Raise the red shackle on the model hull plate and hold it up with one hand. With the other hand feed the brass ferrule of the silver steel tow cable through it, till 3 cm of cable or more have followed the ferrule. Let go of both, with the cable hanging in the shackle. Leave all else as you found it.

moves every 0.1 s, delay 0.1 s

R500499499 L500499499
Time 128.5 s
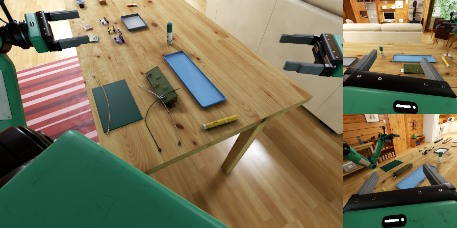C552 R572566355404507527527497596110e619611262 L437562383588507548546518413110e389631299

L501499499
L502500500
R501499498 L504501502500499501500
L507502505501498503500
L510503508501498504500e501498507
L512504510501497504500e503499509
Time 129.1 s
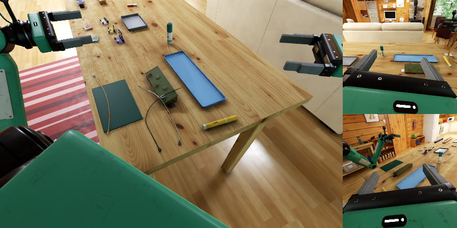C552 R572566355404508527527497596110e620611262 L438563385587509549547519414110e388630300

L514506512501497505500e502498508
L517507514501496506500e502497509
L519508515502496507500e502497510
L521508516503495508500e502496512
L523508517504495509500e502496513
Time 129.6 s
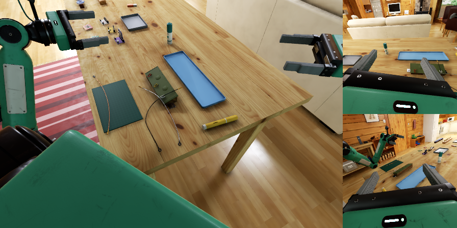C552 R572566355404508527527497596110e620611262 L447567393582516554550526417110e390629304

L525508517506495509500e502495513
L526508517507495510500e503495514
L528507517508494511500e503494515
L529505515510494512500e503493516
L530504513512495513500e503492516
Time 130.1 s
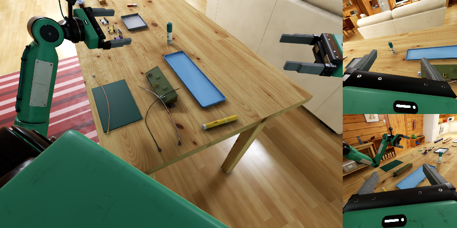C552 R572565355404508527527497596110e620611262 L460572403572524564551544426110e391626312

L532503511514496513500e504492516
L534501509515496513500e504491516
L535498505517497513500e503490517
L536496501519498513500e503490516
L537495497521499513500e503489516
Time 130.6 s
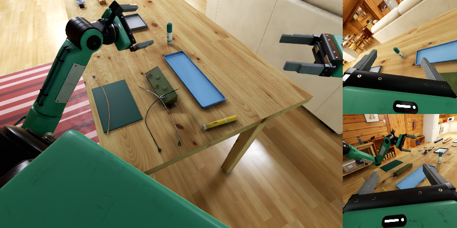C552 R571566355404507527527497596110e619611262 L478573410561522576541573446110e392622320

L539492492523501513500e502488516
L541488487525503512500e502487517
L543482483528506510500e501485517
L543475479532510507500e499482516
L541469476533514504500e497479516
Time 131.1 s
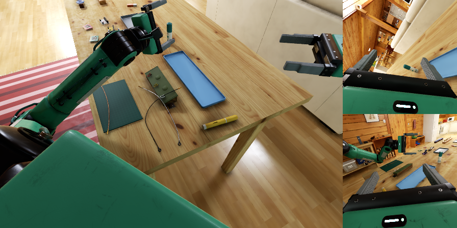C552 R571566355404507527527497596110e619611262 L502567405561496579519598491110e393613331

L535469475530518502500e496478515
L528474475526520502500e495479512
L522481475523521503500e495480510
L517487474521522505500
L513495473519523507500
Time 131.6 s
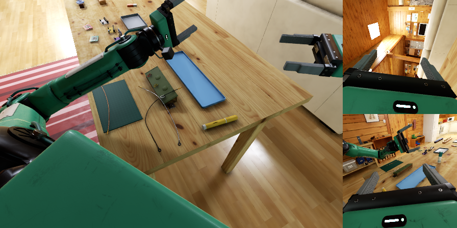C552 R571566355404507527527497596110e619611262 L518554394582468548517593532110e391604336

L510503471519523510500e495481508
L506511469519523513500e496482507
L503518467519523516500e496482507
L500524463521523518500e498481508
L497530458524523520500e499481508
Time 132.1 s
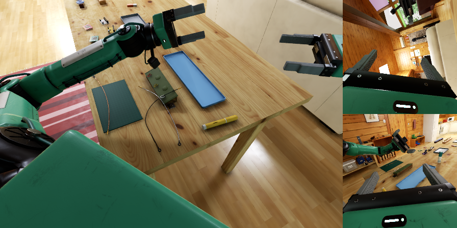C552 R571566355404508527527497596110e619611262 L523560376598483494517579559110e388591341

L494535456529523522500e501482509
L489541456534523524500e504483510
L484544460537524524500
L479543468538523523500
L476539479538522522500
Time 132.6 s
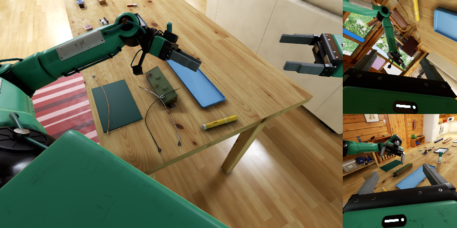C552 R571566355404507527527497596110e619611262 L519579356586534462520546586110e388584344

L473534489536520522500
L472528498534518521500e507486509
L472521506532516520500e504486508
L472515511530514519500e504488507
L473509515528512518500e504490506
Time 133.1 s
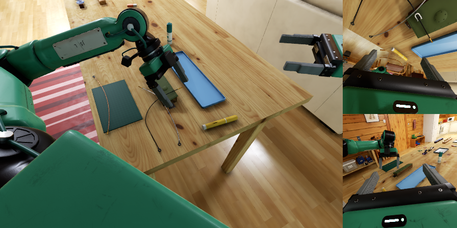C552 R571566355404507527527497596110e619611262 L505597352549584478544498590110e390576348

L474503517526510517500e506489506
L476498517523508516500e503490505
L478494516521506515500e505491505
L480491515519504513500e505492504
L482490513517503511500e502494502
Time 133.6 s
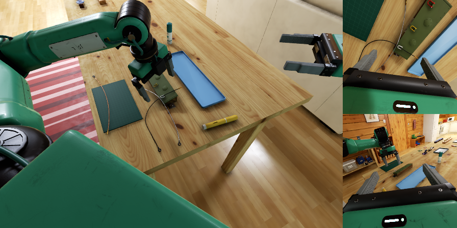C552 R571565355404507527527497596110e619611262 L490599361518597516563476574110e391569350

L485489512514503510500e503495503
L487489510512502509500e503494503
L489490507510501507500
L491491505508501506500
L494494503506500504500
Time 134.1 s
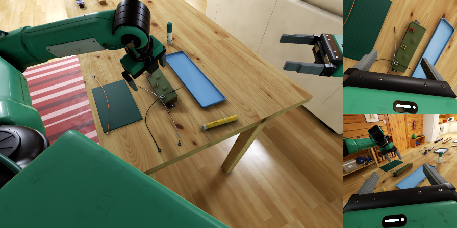C552 R571566355404507527527497596110e619611262 L482594368503592540571470564110e391566350

L497496502504500502500
hold
L500498499500500501500
hold
hold
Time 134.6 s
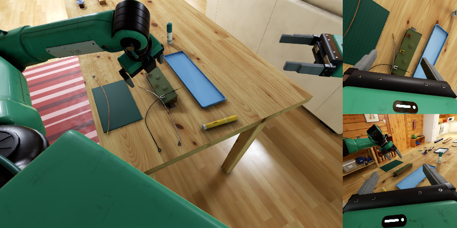C552 R571566355404508527527497596110e619611262 L480592369499589545573470562110e391565351

hold
hold
L500499498
L500498497
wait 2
R499499499502500499460 L501499499500500500460
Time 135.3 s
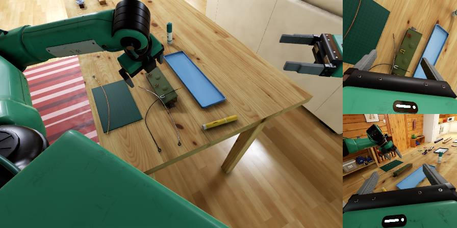C552 R571566355404507527527497596110e619611262 L480592369498589545573470562110e391565351

R496501502511501496460 L502502498500500500460
R492502505522501491460 L502505497500500500460
R488504509535501485460 L502508497500500500460
R484505512545502480462 L503511496500500500460
R482507514548501477500 L504512496501499500469
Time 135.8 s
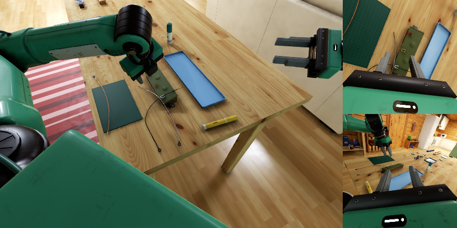C552 R567567359406512533524454586034e617613264 L481595368498590545573470562037e392566351

R482507514547500475500 L504512496
R483506514547499473500 L503512497500500500500
R483506513547498472500 L503512497
R483506513546497471500 L504512497
R483506513544496469500 L505512498
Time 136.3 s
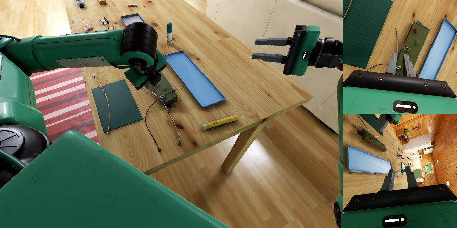C552 R556572368415522548478403506028e609615268 L483603367498589545572470562016e394570352

R483505513543495467500 L504512499
R484506513541494467500 L504512498500499499500
R486505512537493470500 L504511499
R488504510531494473500 L503509499e502501501
R491503506522496480500 L502506499
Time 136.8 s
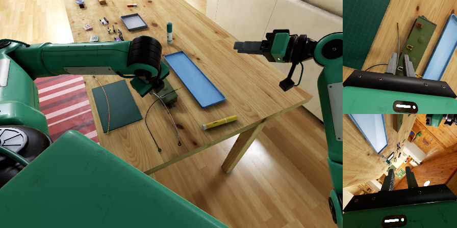C552 R549575375424530557437444445028e608614271 L485610367499589545572470563016e395573352

R494501503513497488500 L501502499
R498500501506498495500 L501500499
hold
R500499498500500500500
hold
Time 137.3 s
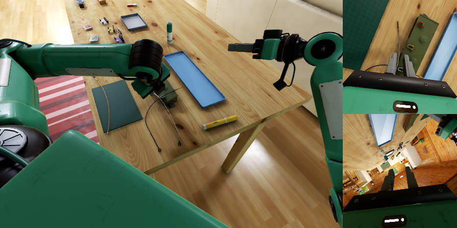C552 R546576377426532559433466435028e608612272 L486611367498589545572470563016e395573352

hold
L501501499
L501503499
L501504499
L501504499
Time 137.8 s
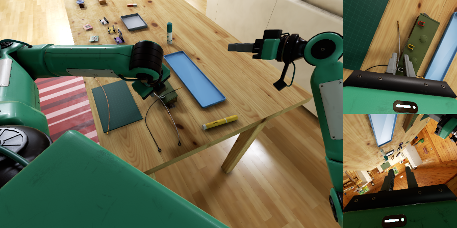C552 R546576376426532559432465435028e608612272 L486612367499589545572470563016e395573352

L502503499
L502503500
L501504500500500501500
L501504499
L500499499500500500500
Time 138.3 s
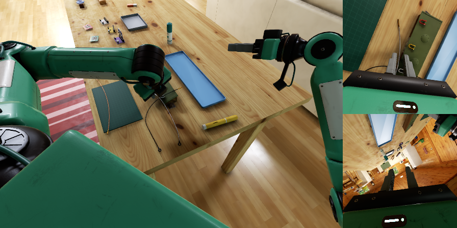C552 R546576376426532559432465435028e608612272 L486614368498589545572470563016e396574353

hold
hold
hold
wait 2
L501499498500500500484
hold
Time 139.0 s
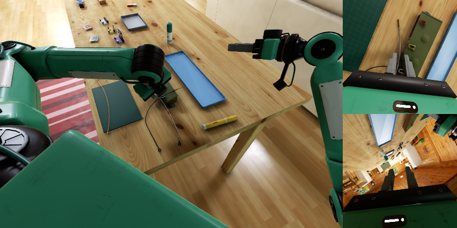C552 R546576376426532559432465435028e608612272 L486614367498589545572470563016e396574352

hold
L500499499
R499499499501500499500
R495500500507498494500 L498496499
R489502501513496487500 L496492500500501500500
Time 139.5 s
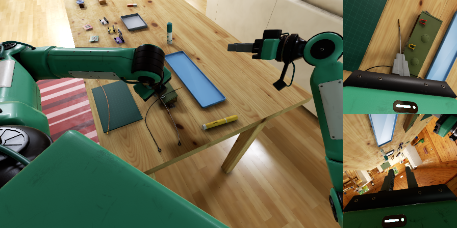C552 R545576377427533560432471433028e608612272 L486614367498589545572470563000e395574352

R482504503520494478500 L493489501500503500500
R477505505526493471500 L490488501500506500500
R475504505528491469500 L488489501500513500500
R476505505527490468500 L487490502501520500500
R476505505526490467500 L487491503501523500500
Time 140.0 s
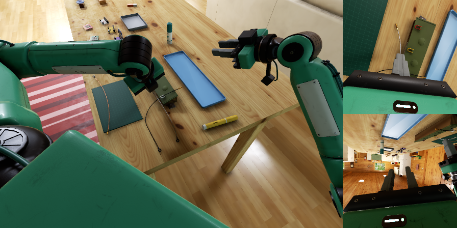C552 R534579379435539565443531424028e608609275 L481609368505589545580470551000e388570348

R475505505525489466500 L487493503502523500500
R475505505524488466500 L487493503503524500500
R475505505523488466500 L487493503504524500500
R474505504522488465500 L486494503504523500500
R474505504521487464500 L486495502505523499500
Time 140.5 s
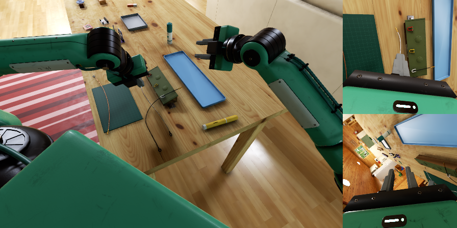C552 R520582383447545572498584446028e608598282 L474605371524587543595469509000e371560331

R474506504520486464500 L486496502506523499500
R474507504518486464500 L486496502507522499500
R474508503517486464500 L486497502508522499500
R473509503516485463500 L485497502509522499500e488486470
R473510503515484463500 L485497502509522499500e489489472
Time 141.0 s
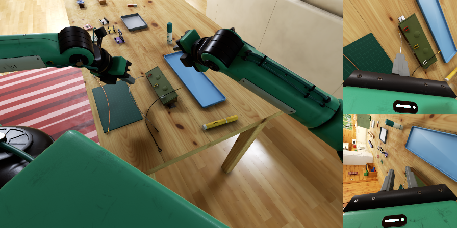C552 R506587386461551577566573486028e603581292 L466604373543581540589470466000e360550313

R473511503514484463500 L486498502510522498500
R474512503512484462500 L486499502511521498500
R474514503511484462500 L485500501511521498500
R474516502510483462500 L485501501512521498500
R475517502509483463500 L486501502513520497500
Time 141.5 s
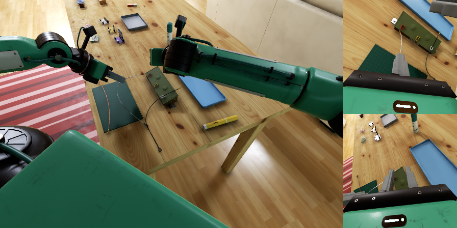C552 R490596389476555580596502528028e585557302 L457604374561571534564480426000e355543296

R477518503506486470500 L487503502514519497500
R479519503504490478500 L488506501514519497500
R483517503502495488500 L492508500513516498500
R486515503 L496508500511512498500
R491511502 L499507500506507499500
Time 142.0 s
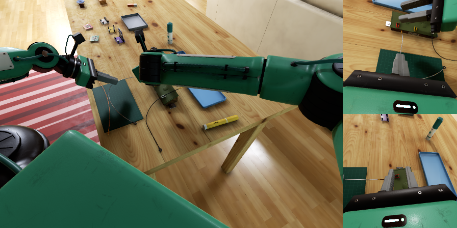C552 R480605391483557580585467541028e571552305 L451607376573562529539497408000e353548291

R496506501 L501504499
R499502500
hold
hold
hold
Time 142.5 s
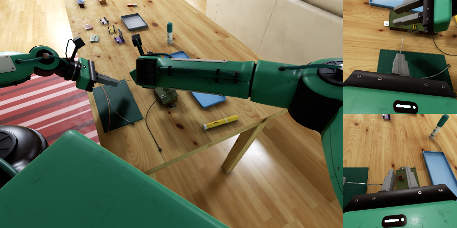C552 R478608392483557580585467541028e567555305 L451609376575560528536500407000e353550291

hold
R501498498
hold
R501498498
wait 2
L500499499
R501501499 L500500501501500499500
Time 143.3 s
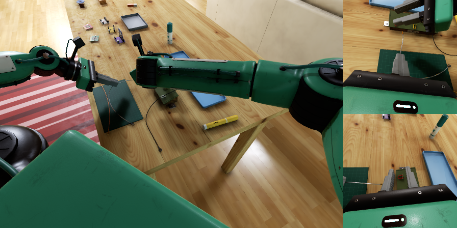C552 R478607392483557580585467541028e568554305 L451609376574561528536500407000e353550291

R502502499 L499500502502500497500
R502503499 L499500503501500497500
R502503499 L498500503501500497500
R502503500 L499500502501500497500
R502503500 L499500502502500497500
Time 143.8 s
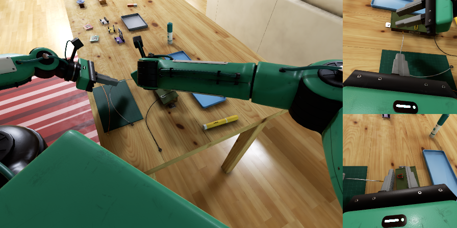C552 R479609392483557580585467541028e568555305 L450610377577557529535500406000e353552291

R502503499 L499500502502500497500
R503502500 L498500502501500497500
R502502500 L499500503501500497500
R501503500 L499500503501500497500
R500503500 L499500503501500497500
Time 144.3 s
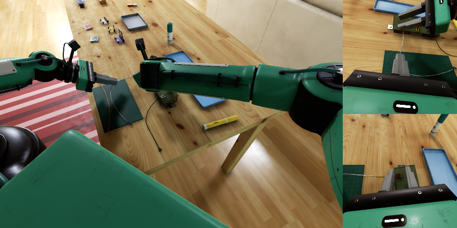C552 R480611392483557580585467541028e568557305 L449611380580551531535500406000e353556291

R500503501 L498500502501500497500
R501503501 L499499500501500498500
R501502500 L500499499
R501503500
R501504501
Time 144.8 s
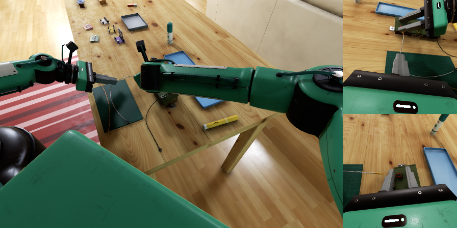C552 R480613393483557580585468541028e568558305 L449611381582548531536500407000e353557291

R501499499500500500500
hold
hold
hold
hold
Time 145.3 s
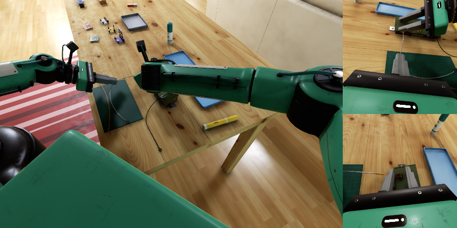C552 R480613393482557580585468541028e568558305 L449611381582548531536500407000e353557291

hold
hold
R501499498
R501499498500500500491
hold
R501500498
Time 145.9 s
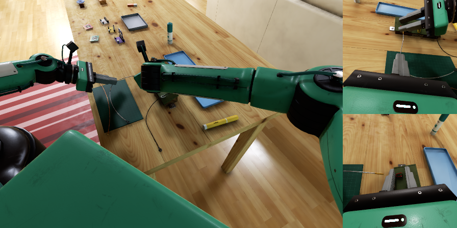C552 R479613393482557580585468542019e569558305 L449611381582548531536500407000e353557291

hold
hold
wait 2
R503497499
R502496499
R502494498
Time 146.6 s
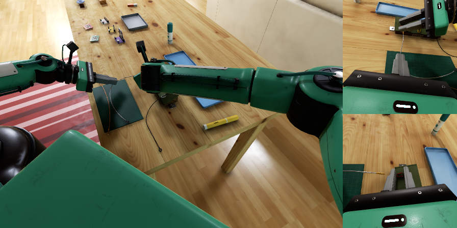C552 R479613393482557580585468542020e569558305 L449611381582548531536500407000e353557291

R502493498500500500496
R503494499497501504500
R504495499493502508496
R504497499490502511500 L502499500
R502497498488501513497 L503500501
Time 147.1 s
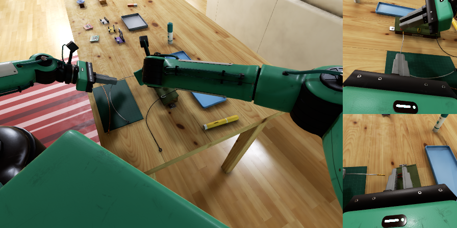C552 R480611393478561576588479543012e570558305 L449611381582548531536500407000e353557291

R501497498488500514500 L504501502
R500497498488500514500 L505501503
R501497498488500514500 L505500503
R501497498489499514491 L505499502
R501497499489499513500
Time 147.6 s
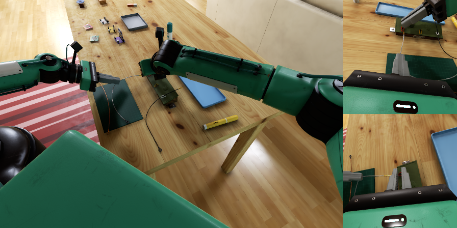C552 R480610392461569561589512543000e576562304 L451612382582548531536500407000e353557294

R501498499490499511500 L502499500
R501498499494499507500 L501499499
hold
hold
hold
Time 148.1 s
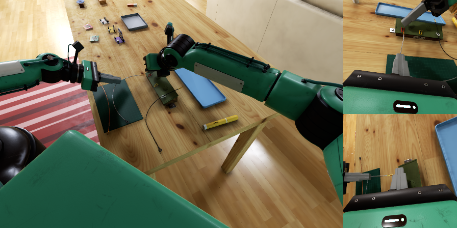C552 R480610392451570552586529542000e578567303 L452612383582548531536500407000e353557295

R499498498504500497510 L498498498
R499498498507500494514 L495498497
R499497498510500490500 L493498497
R498498499513500486508 L494498497
R498498500514500484500
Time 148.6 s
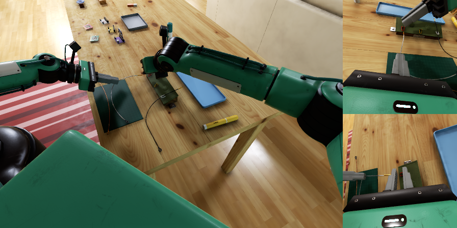C552 R480609392459568560588514544022e577564304 L450612382582548531536500407000e353557293

R499499499513500483506
R500500499512501483500
R500501499512501483500
R499502499510501486500
R500503500507501489500
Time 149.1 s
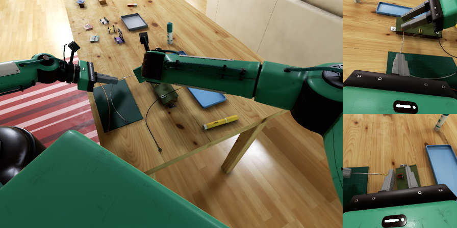C552 R479610392480562576587475543028e570556305 L449612382582548531536500407000e353557292

R501503500
R502503500501500498500
R502504499
R501503499
R501501499
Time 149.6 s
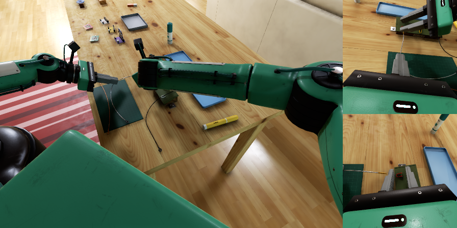C552 R479613393485560579585467541028e566556305 L449612382582548531536500407000e353557292

R501500499
hold
hold
R501499499
R502499499
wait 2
R501500499500500500491
L500499498
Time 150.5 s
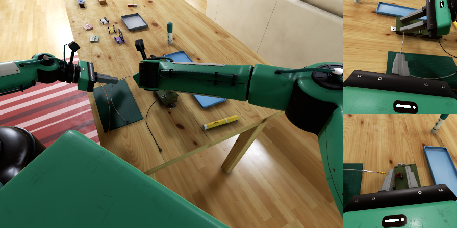C552 R479613393484560579585467542020e567557305 L449612382582548531536500407000e353557292

R503499500
hold
hold
R502497500
R502495499
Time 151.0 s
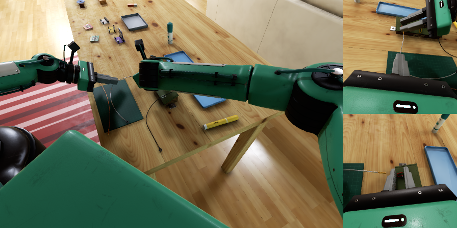C552 R480613393484560579585468542020e567557305 L449612382582548531535500407000e353557292

R501494499 L500498499
R502494499500501500500
R503493500500501501500
R503494500499501503500
L501499499
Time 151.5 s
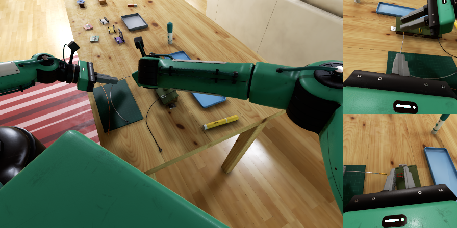C552 R479611393483560578585469542020e567556305 L449612382582548531535500407000e353557292

hold
hold
hold
R503498500499500502500
R504497500497501505496
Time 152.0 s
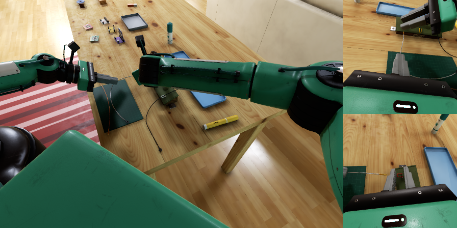C552 R479611393482561578586471542019e568556305 L449612382582548531536500407000e353557292

R504497500494501508500
R504498500493501509500
R502498499492500511500
R502498498491500511497
R502498498491500511500 L501499499
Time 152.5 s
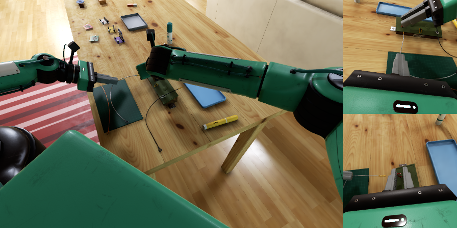C552 R480610393472566570590492543012e572558305 L449612382582548531536500407000e353557292

R501498498491500511500 L503499500
R502500498491500511500e504507500 L505499501
R501500499491499510497 L505499501
R500499499492499509500 L505498501
R500499498493499507500 L504498501
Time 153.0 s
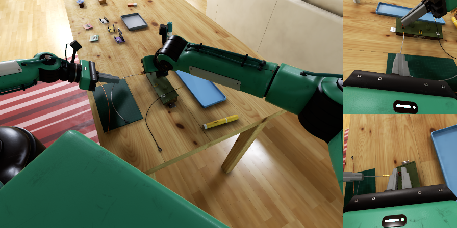C552 R481610393458570558589517543009e576562304 L451612383582548531536500407000e353557293

R500499498495499505500 L503499500
R500499498 L502499499
R500499498499500501500
hold
hold
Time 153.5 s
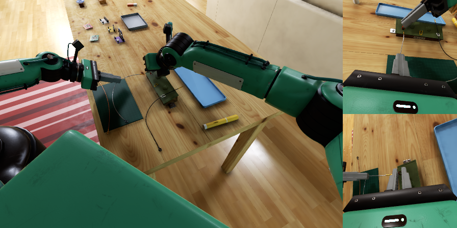C552 R481610393453571552587526542009e577565304 L452611383582548531535500407000e354557295

hold
hold
hold
hold
R500499499501500500503 L502499500
R500498499501500500491 L504499501
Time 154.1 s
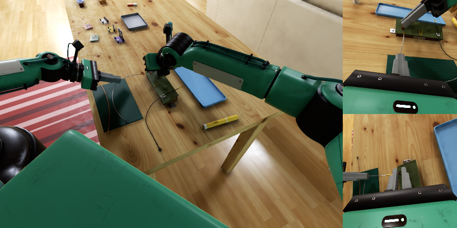C552 R481610393453571553587526542009e577565304 L452611383582548531536500407000e354557295

R500498498500500500500 L506499502
L506499502
R499499498 L505499501
L504499500
hold
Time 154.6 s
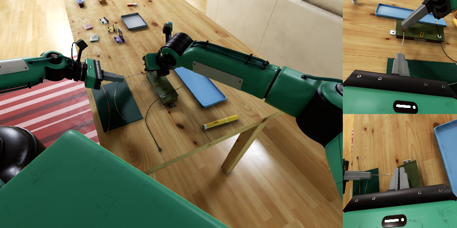C552 R480610393454571553587525543002e577564304 L455612385582548531535500406000e354557298

hold
L500498499
hold
hold
hold
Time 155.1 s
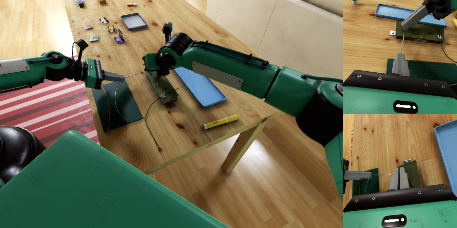C552 R480610393454571553587525543002e577564304 L455612385582548531536500407000e354557298

hold
L501498500
L503497501
L504498501
L505498501
L506498501
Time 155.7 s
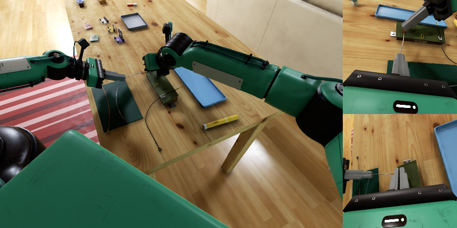C552 R480610393454571553587525543002e577564304 L456611386582548531536500407000e355557299

L507498501
L508499502
L510499502
L512499502500500501500
L514499502499500503500
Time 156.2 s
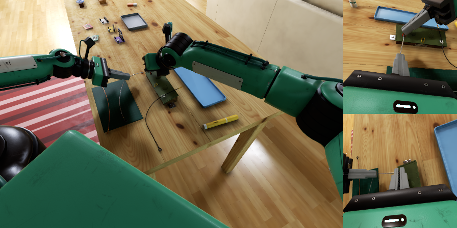C552 R480610393454571553587525543002e577564304 L461611387582548531535500406000e357556305

L514499502499500504500
L515500502499500504500
L514499502499499503500
L515499502499500503500
L514499502499500504500
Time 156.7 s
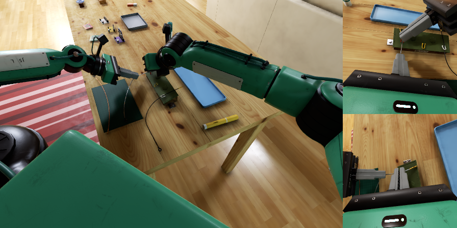C552 R480610393454571553587525543002e577564304 L469611389579554530535500407000e360555313

L513500502499500504500
L509499501
hold
hold
hold
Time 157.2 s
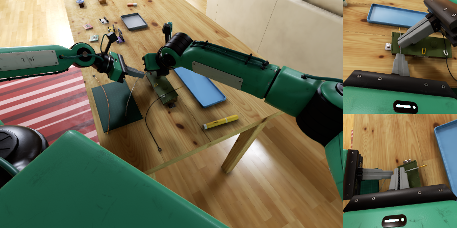C552 R480610393454571553587525543002e577564303 L473612390577557529535500407000e362556316

hold
R499499498499500501510
hold
hold
R501499498500501500500
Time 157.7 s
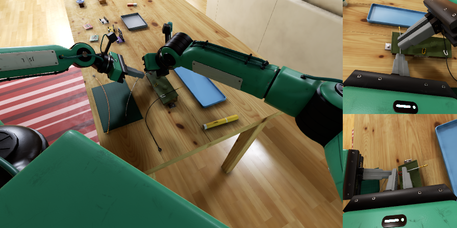C552 R480610392453571552587526543012e577565304 L473612390577557529535500407000e362556316

R503495498
R506488497
R511481495
R517475493 L503498499
R522472493500500500513 L505498500
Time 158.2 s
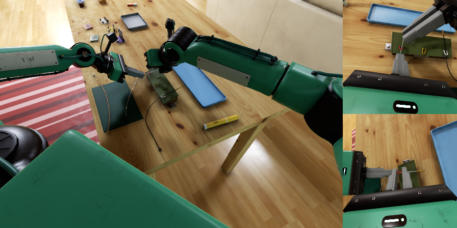C552 R485602391454571553587525542012e582561303 L473612390577557529535500407000e362556317

R525473493 L506499501
R526474493e523486492 L504499501500500500510
R527474493e521486493 L502498499500500500509
R525476494500500500540e521490491
R522479495500500500540e516491493
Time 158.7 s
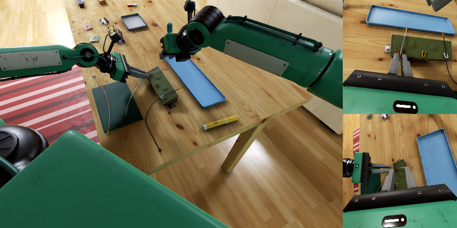C552 R499589388454571553587525542046e595554298 L475612391577557529535500406008e363556318

R517484495500499500540 L499495499
R511489496500499500540 L496489498
R507493498500500500524 L491481495500500500507
L486474493
L483471492
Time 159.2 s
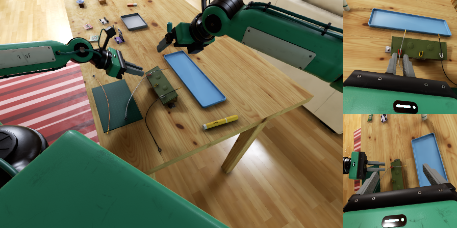C552 R504584387454571553587525542110e599551296 L471605389577557529536500407015e360555313

L482470492
L482473492500500500540e492500481
L483476492500500500540e493502482
L487481494500500500540
L492488496500500500540
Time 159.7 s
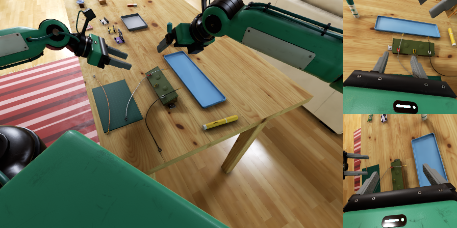C552 R504584387454571552587525542110e599552297 L462592386577557530536500407056e356555303

L496493497500500500540
L498496498500500500523
hold
L501499499
hold
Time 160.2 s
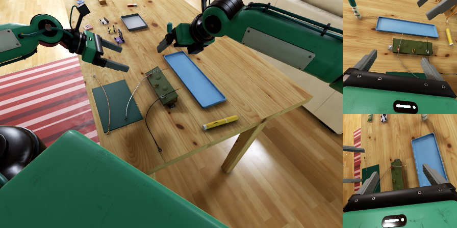C552 R504585387454571552587525542110e599552297 L460590385577557529536500407110e355554301

hold
hold
hold
hold
hold
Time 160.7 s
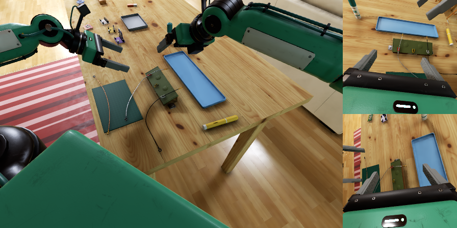C552 R504584387454571552587525542110e599552297 L460590385577557529536500407110e355554301

hold
hold
hold
hold
hold
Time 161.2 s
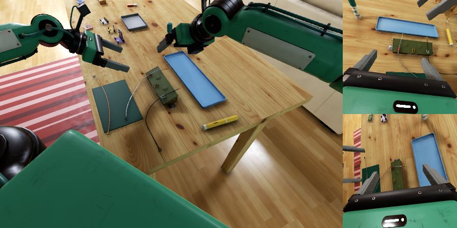C552 R504584387454571552587525542110e599552297 L460590385577557529536500407110e355554301

done
